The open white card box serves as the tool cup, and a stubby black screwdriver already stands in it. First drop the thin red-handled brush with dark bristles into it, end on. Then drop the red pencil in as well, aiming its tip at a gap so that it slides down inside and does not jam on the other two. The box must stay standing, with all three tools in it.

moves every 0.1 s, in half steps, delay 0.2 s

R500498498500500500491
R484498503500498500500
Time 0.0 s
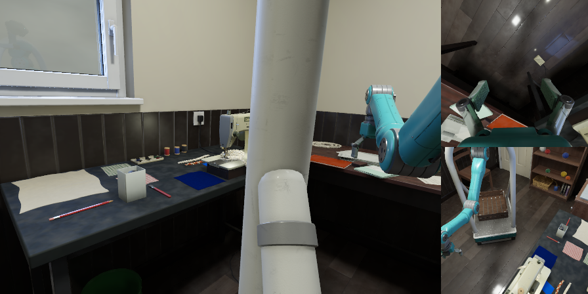C512 R641553472500600500400500498096

R459496513502496500483
R432496521504492499500
R411498524506490499475
R397500525506490499500
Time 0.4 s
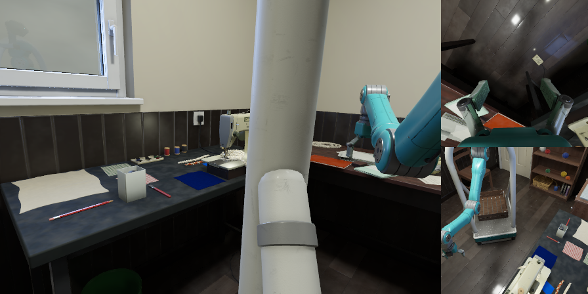C512 R633553475500600501400500495083

R392500523506488499491
R392498519506488499500
R393498515504490501490
R392500511504490501500
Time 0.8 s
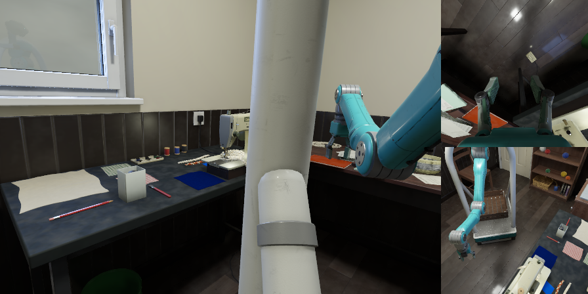C512 R610553481501600506401502486061

R392502509504490501489
R391502503504490501500
R392500499506490501490
R392500497506490501500
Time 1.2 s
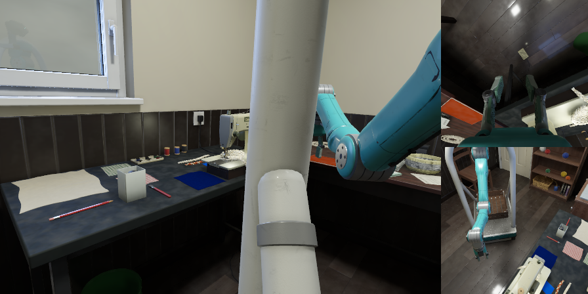C512 R586554483500600508402502479043

R392502493504490501490
R391504489504490501500
R392504485504490501500
R394504482505490503500
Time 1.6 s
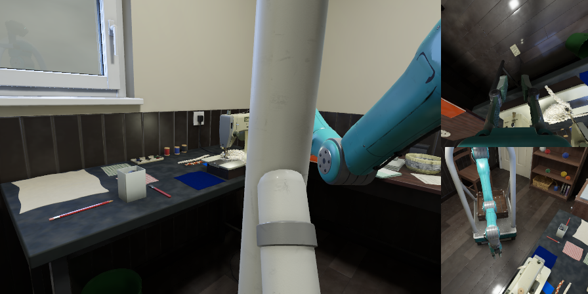C512 R561555482499599512404503471026

R396504480505490503500
R395504474504490501500
R394506470504490501500
R398506468505490503500
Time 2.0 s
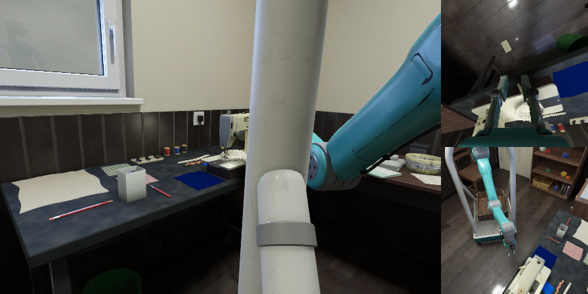C512 R538557478498599515407503464026

R399506465505490503500
R399508463505490503500
R400510459503490504500
R402510455505488503500
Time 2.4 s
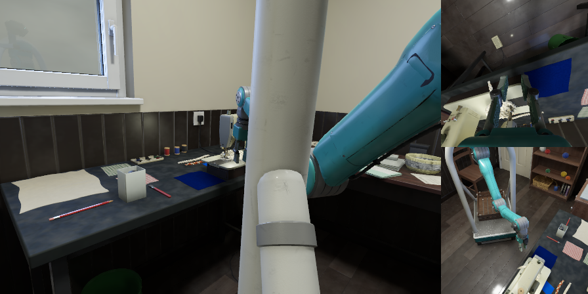C512 R515559471495598518410503457026

R403512453505488503500
R405514450505488503500
R407514448505488505500
R408518446505486505500
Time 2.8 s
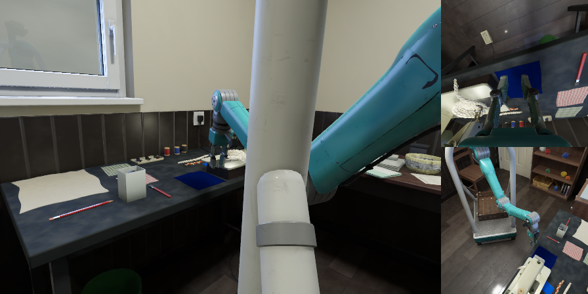C512 R493562461491597521414503450026

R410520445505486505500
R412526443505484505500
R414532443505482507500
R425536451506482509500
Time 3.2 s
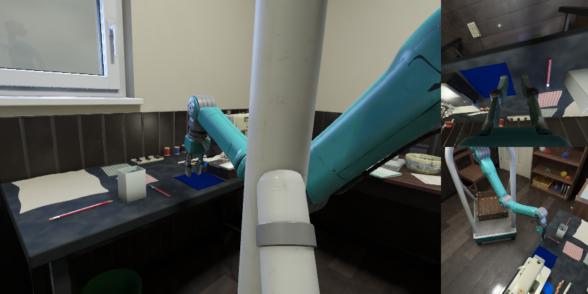C512 R472567450486596523420503441026

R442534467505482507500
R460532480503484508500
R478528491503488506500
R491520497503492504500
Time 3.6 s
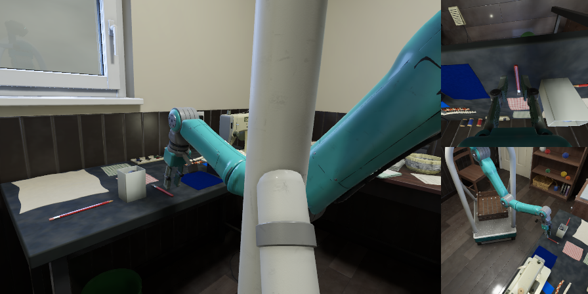C512 R459576442478595524428501431026

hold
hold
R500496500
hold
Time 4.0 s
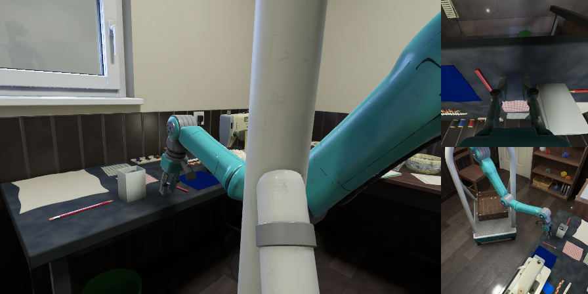C512 R457578442476594524430501428026

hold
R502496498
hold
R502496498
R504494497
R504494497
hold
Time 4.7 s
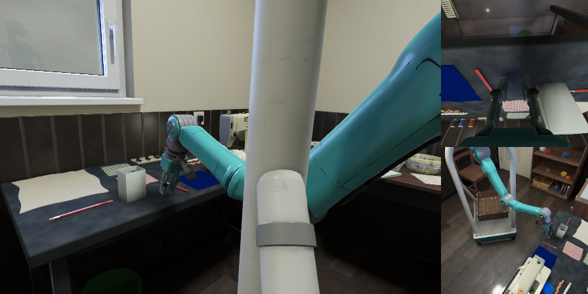C512 R457578442476594524430500428026

hold
R516494510500498500500
R530492524500496500500
R540492534500494500500
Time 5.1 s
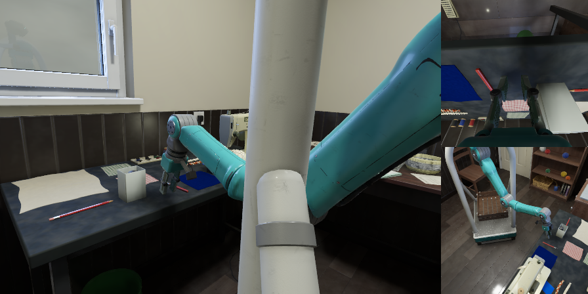C512 R459578443476594524431501428026

R545494539500492500500
R543502540500492500500
R534512535500492500500
R518520523
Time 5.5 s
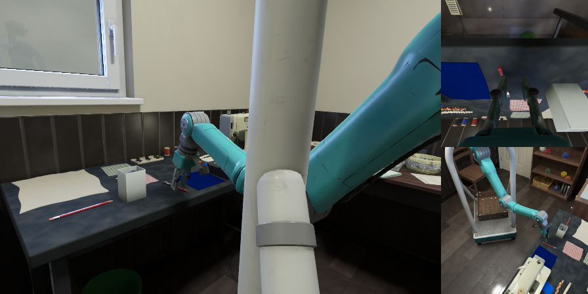C512 R467578451474594522435500424026

R502520512
R499512504
R500500500
R500500500500500500474
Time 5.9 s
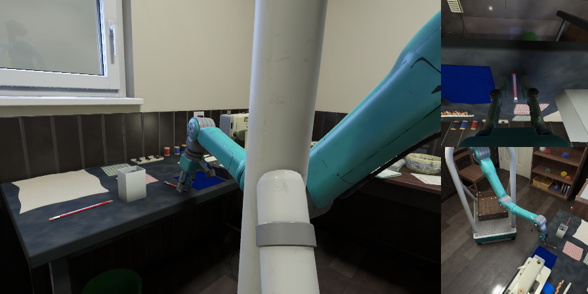C512 R469582455474594522436500423026

hold
hold
R502500498
hold
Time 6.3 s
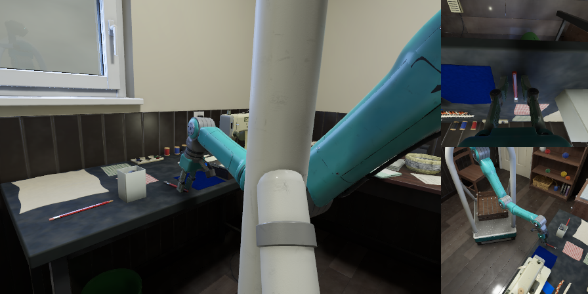C512 R469582455474594521436500423023

hold
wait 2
R499486496
R497462492498502500500
R490442485490510502500
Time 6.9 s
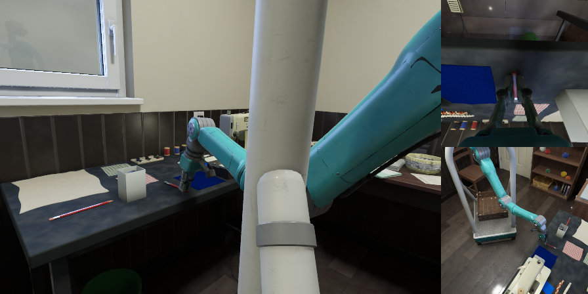C512 R469582455474594521436500423008

R482434479480520501500
R476438474474524502500
R474444474472526502500
R474450474470526501500
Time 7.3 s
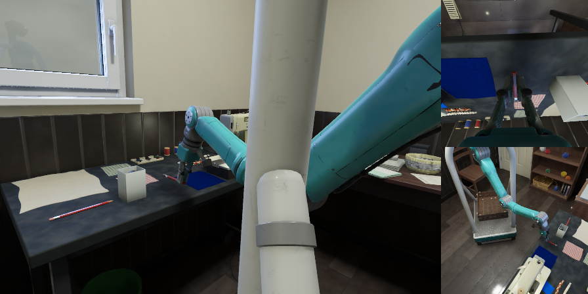C512 R466570451475596515429492430008

R472450474472526500500
R470450474472526502500
R468450477472526502500
R468452477472524502500
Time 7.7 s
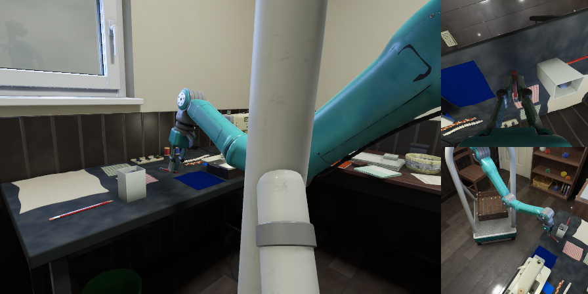C512 R460559446475597499417478449008

R468454477472524502500
R468456479472526502500
R467456481472526502500
R467458483472526502500
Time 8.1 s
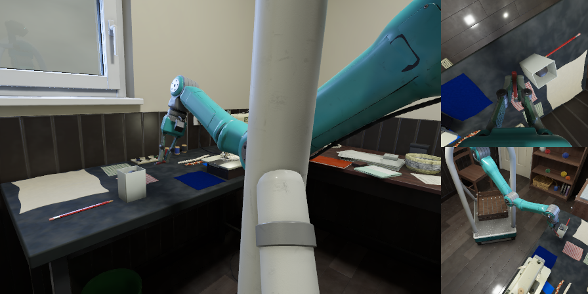C512 R452550441472595484409468472008

R467460483472526502500
R465460483474526504500
R465462485474526504500
R468466487472526502500
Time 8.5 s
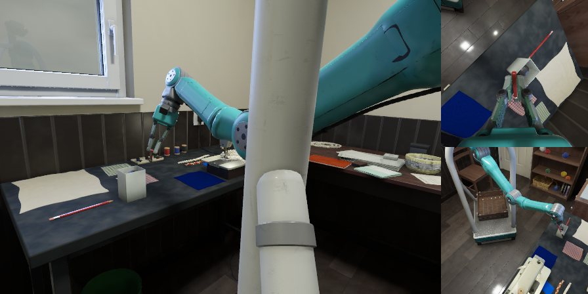C512 R444541438466589471407464498008

R470468489472526502500
R470470489472526502500
R470470491472526504500
R470472493474526504500
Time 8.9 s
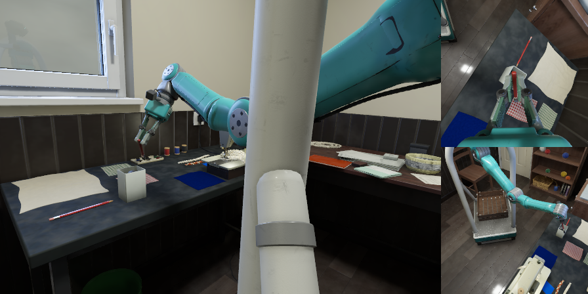C512 R437534435458582460410465524008

R473476496474526502500
R473478496472526502500
R475482498472526502500
R478484500474526502500
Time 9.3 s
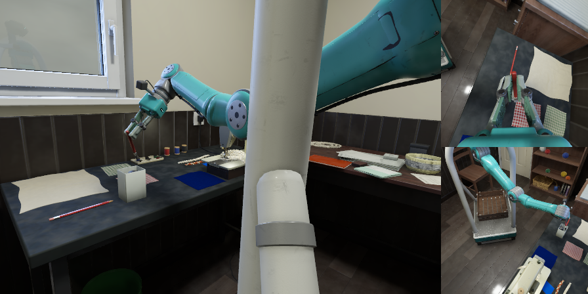C512 R430529435448572454417471548008

R478486501474526504500
R480490501472526504500
R482492503472526502500
R486494504474526502500
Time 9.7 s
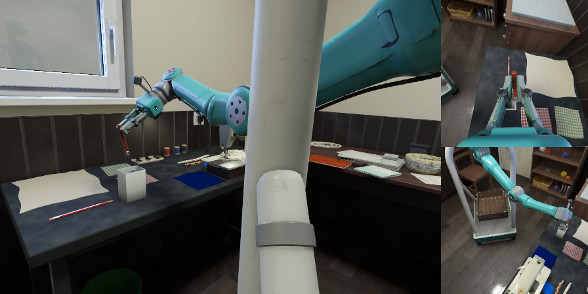C512 R424527435437561451429482568008

R489498506478524501500
R492500503480520503500
R494498501486514502500
R496498501492508501500
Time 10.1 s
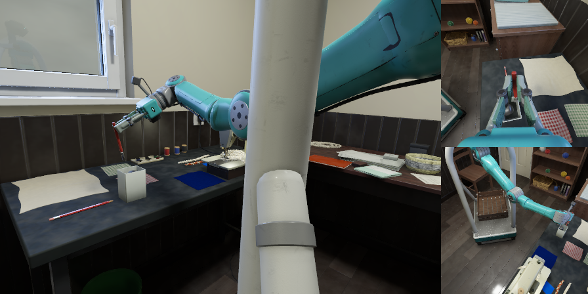C512 R421527436428551453444496582008

R500498498496504501500
R502496498
hold
hold
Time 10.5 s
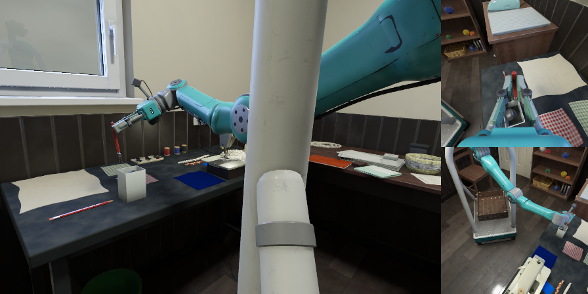C512 R420527437425548455448500586008

hold
R504508499
R506522501
R508538501
R506548501
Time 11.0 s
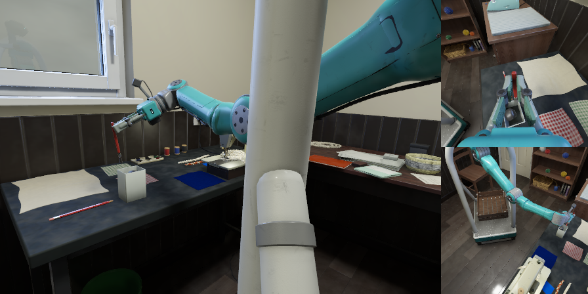C512 R420529437425548454448500586008

R506552501
R507550503
R509550503
R508550501
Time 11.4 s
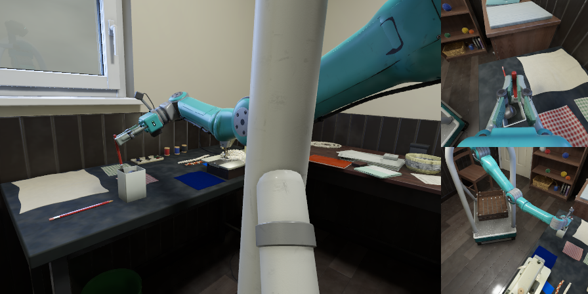C512 R421540438425547454448500586008

R506548501
R506540501
R506530501
R504522501502500500524
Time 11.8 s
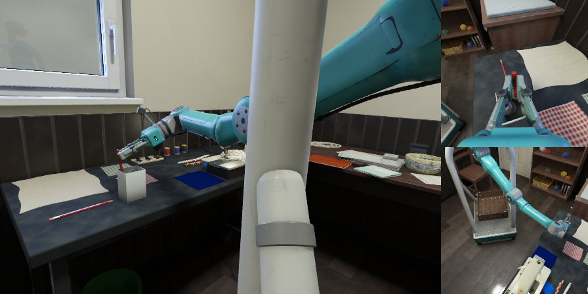C512 R422551438425547454448500586008

R502510500
hold
R504496497500500500500
hold
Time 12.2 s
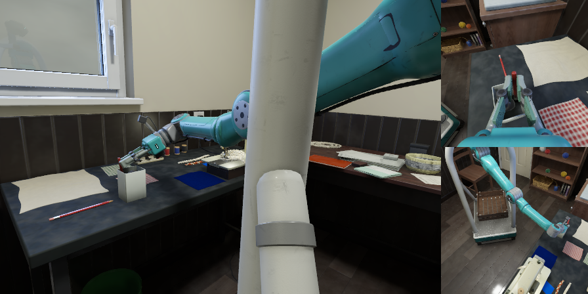C512 R423556439425547454448500585008

hold
hold
hold
R508472501502500500500
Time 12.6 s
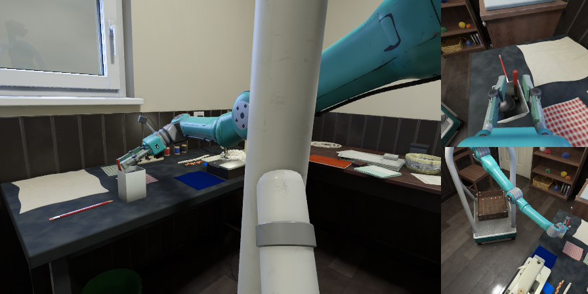C512 R423556439425547454448500585032

R514450500504500497500
R510444486513498490500
R500450472521496482500
R487462457527494478500
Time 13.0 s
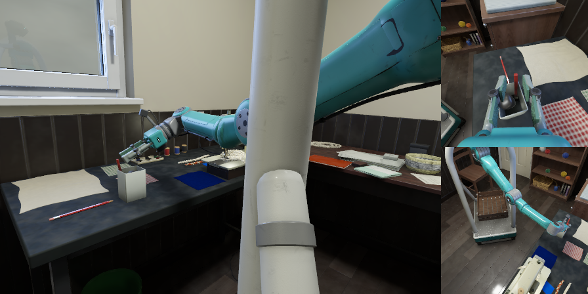C512 R424548438427552456448498585032

R476476449527494478500
R467490443527494478500
R462502437526494476493
R457512434526494476500
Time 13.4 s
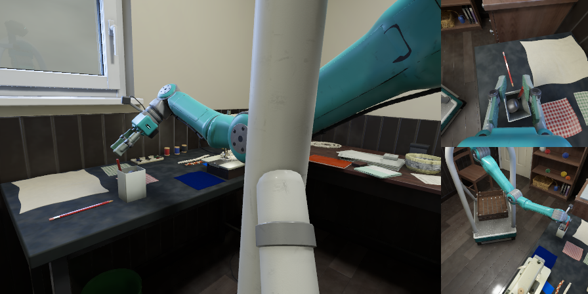C512 R419543428439572467443490582032

R455518432529494477500
R453528433529494477500
R451538435529496477500
R452548443527496478500
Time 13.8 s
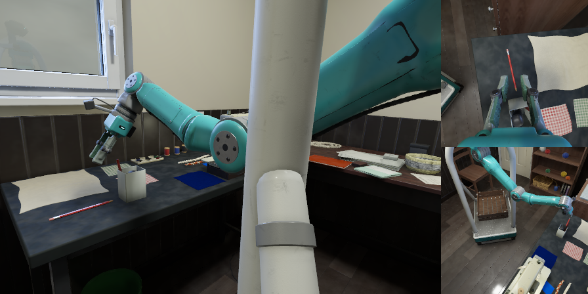C512 R409548414455587481437484576025

R453558449527496478500
R459566458529494477500
R464570467529494477500
R475566482523496482500
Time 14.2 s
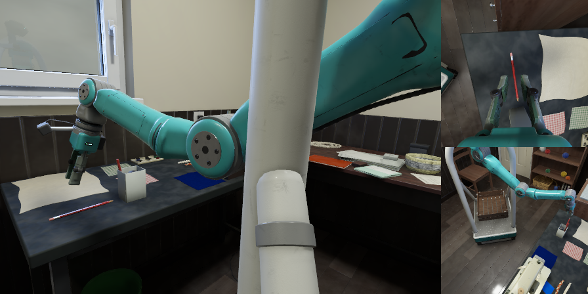C512 R398561403472596499431481570025

R483554493518498487500
R492542499515498490500
R496528501509498494500
R500514500506500497500
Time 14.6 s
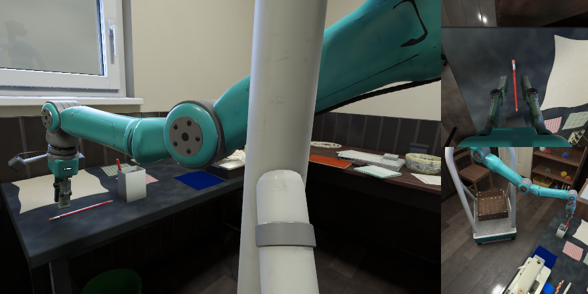C512 R394574401484598512427480566025

R502502500502500500500
hold
R502496500
hold
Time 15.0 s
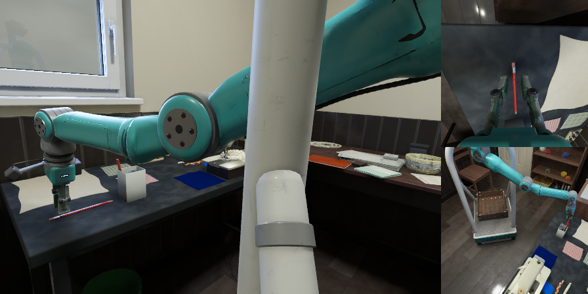C512 R393576401485598514427479565025

hold
hold
R500514502
R499530504
R501528504
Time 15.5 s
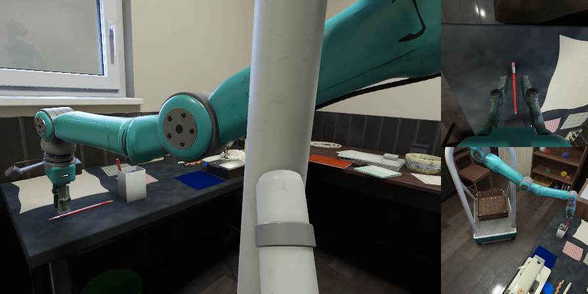C512 R393577401484598514427479565025

R498514502
R500508500
R502508498500500502474
hold
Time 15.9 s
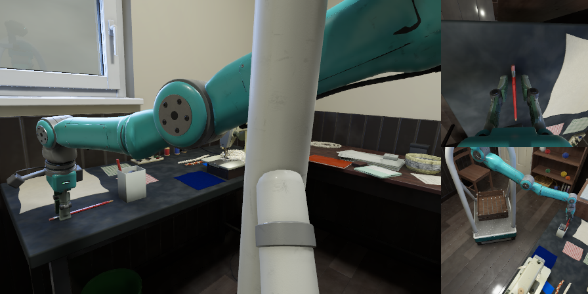C512 R393581402485598513427480565026

hold
R502508500502500500500
hold
hold
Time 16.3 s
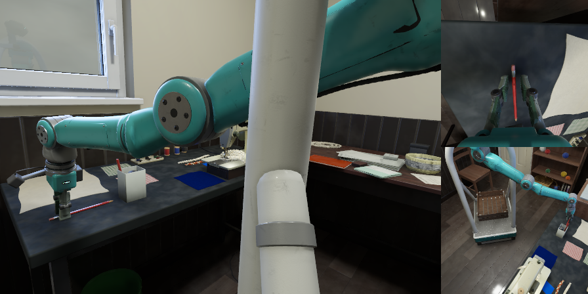C512 R393582402485598513427480565009

R501490496
R499466492500500502500
R494432491499500504500
R493408493495502505500
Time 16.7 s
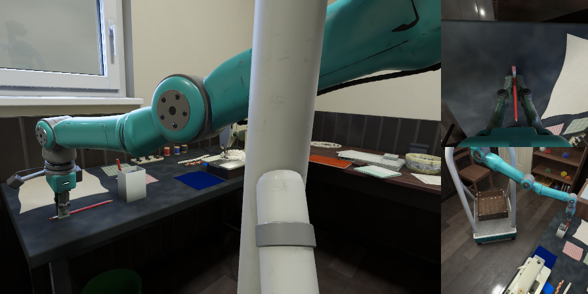C512 R392581402485598514427480565007

R494398499491502509500
R497392505486504514500
R502394510483506519500
R504394515479506524500
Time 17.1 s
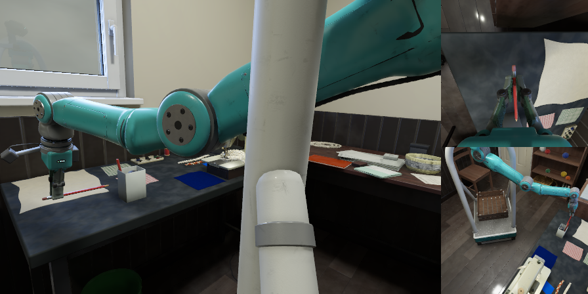C512 R391562402479597510429478567007

R511398520478506526500
R514404526476506526500
R519412529476506526500
R523418533476506528500
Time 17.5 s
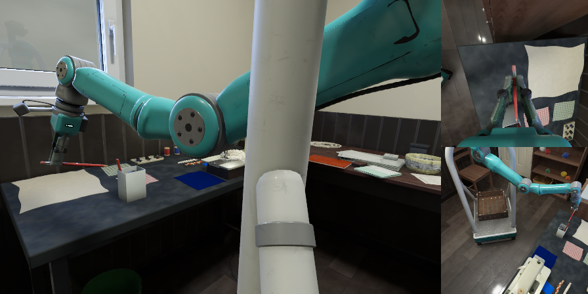C512 R392540405462592497437476573007

R528426536476506528500
R531434540474508526500
R535442541476508526500
R537452543476506528500
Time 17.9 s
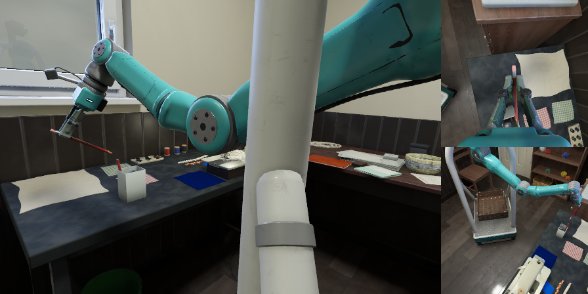C512 R397523413444581484445478581007

R539460544476506528500
R542468546476506528500
R542474546478508528500
R544480548478508528500
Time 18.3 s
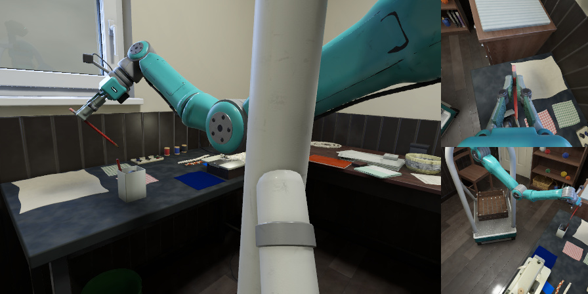C512 R405514423428564474454483587007

R546488547476506528500
R548496545476506528500
R545502543478508526500
R545508543478508526500
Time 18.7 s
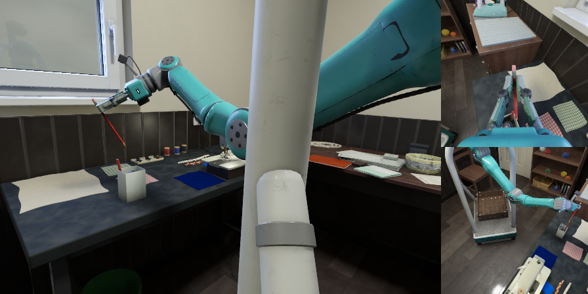C512 R415511434415543469461490592007

R545514541478506528500
R545518539478506528500
R542524534478508526500
R537524529479508524500
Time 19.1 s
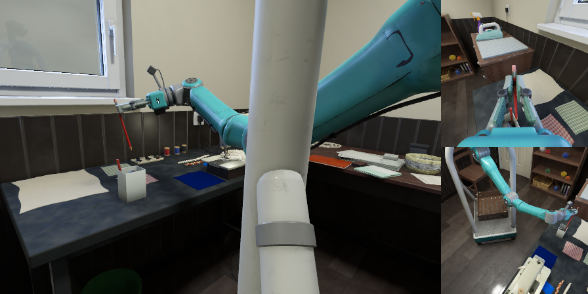C512 R424513443407519469468498595007

R528522522483506519500
R521520515488504514500
R513512508493502509500
R507502503
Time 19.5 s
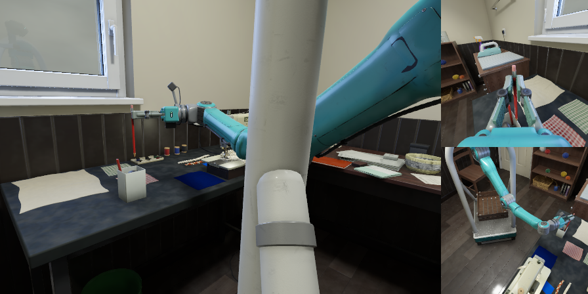C512 R431519450404500472472507596007

hold
R502496498500500500500
hold
hold
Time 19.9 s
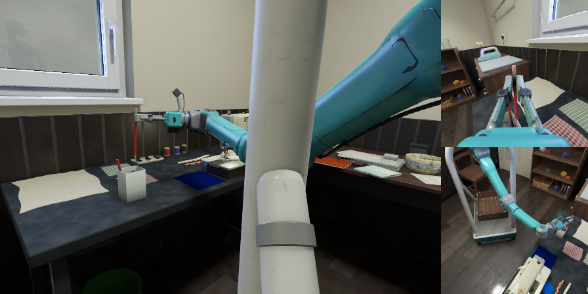C512 R433521451404497472472508596007

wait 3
R499496496
hold
hold
R502496498
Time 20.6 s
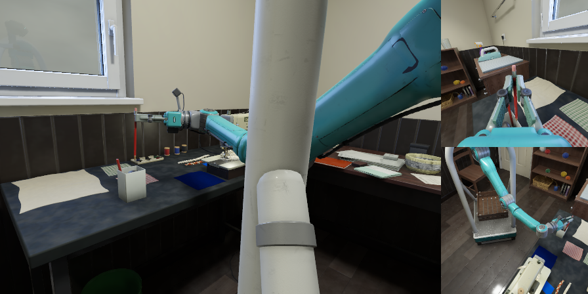C512 R432521450404497472472508596007

hold
R502498498
R504508497
R504522497
R503536495
R501546494
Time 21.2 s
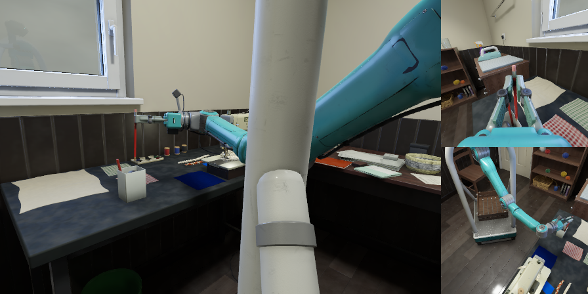C512 R432523450404496472472508596007

R501552494500500498500
R501554494
R501552492
R501550492500500500500
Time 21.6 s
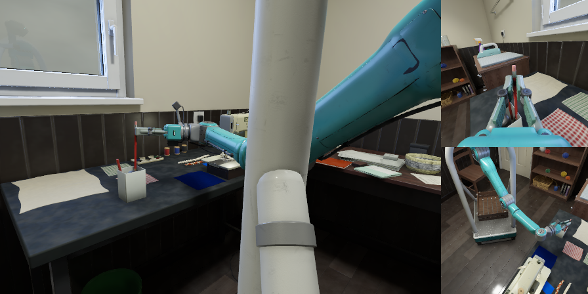C512 R432535450404497472472509596007

R501546494
R501542494
R501532496
R501520496
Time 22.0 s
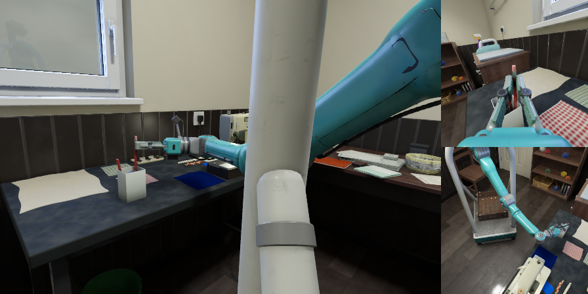C512 R432546448404497472472509596007

R502508498
hold
R502496498
hold
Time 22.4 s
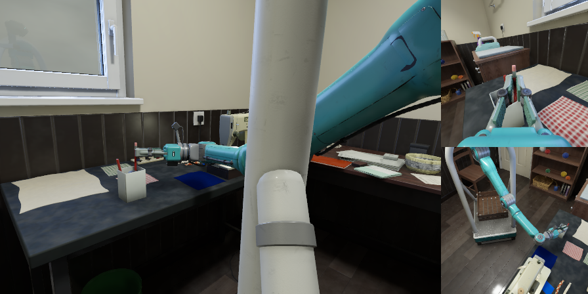C512 R432549448404497472472509596007

R502496498500500500525
R502496498
hold
hold
hold
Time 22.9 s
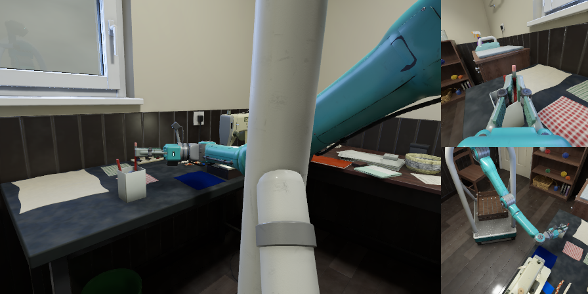C512 R432549448404497472472509596007

hold
hold
hold
R506496499
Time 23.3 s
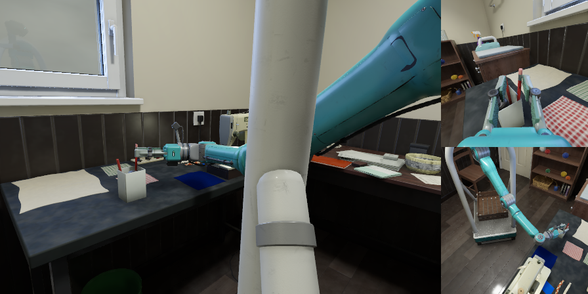C512 R432549448404497472472509596032

R521494505
R540488510
R559480515
R570472517
R572464519
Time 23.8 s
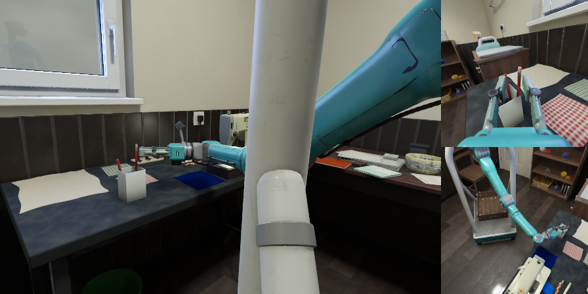C512 R438548450404497472472509596032

R567456516
R553460512
R536468508
R517482503
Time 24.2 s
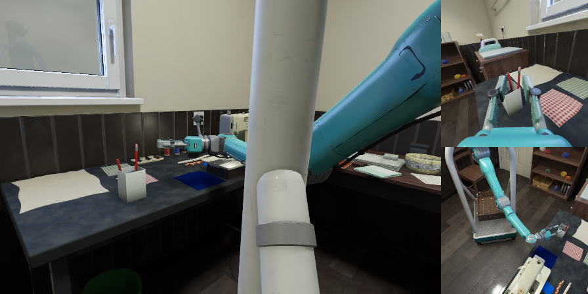C512 R453540454404497473473509596032

hold
hold
hold
hold
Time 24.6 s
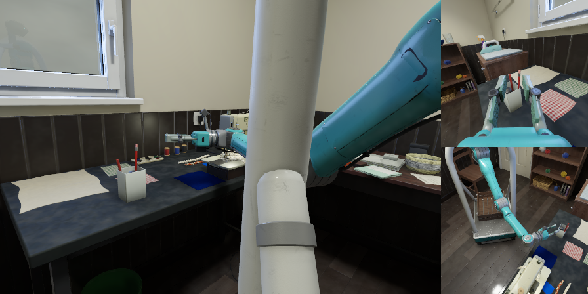C512 R456538455404497472472509596032

R502496498
hold
hold
hold
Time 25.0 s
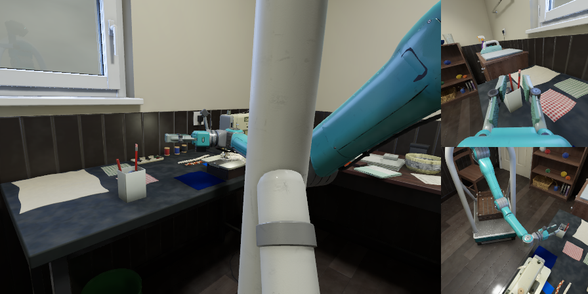C512 R456537455404497472472509596032

hold
hold
hold
hold
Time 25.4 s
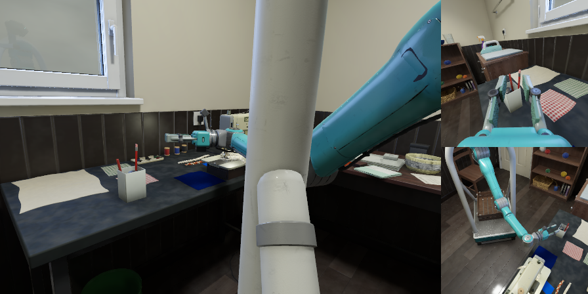C512 R456537455404497472472509596032

done
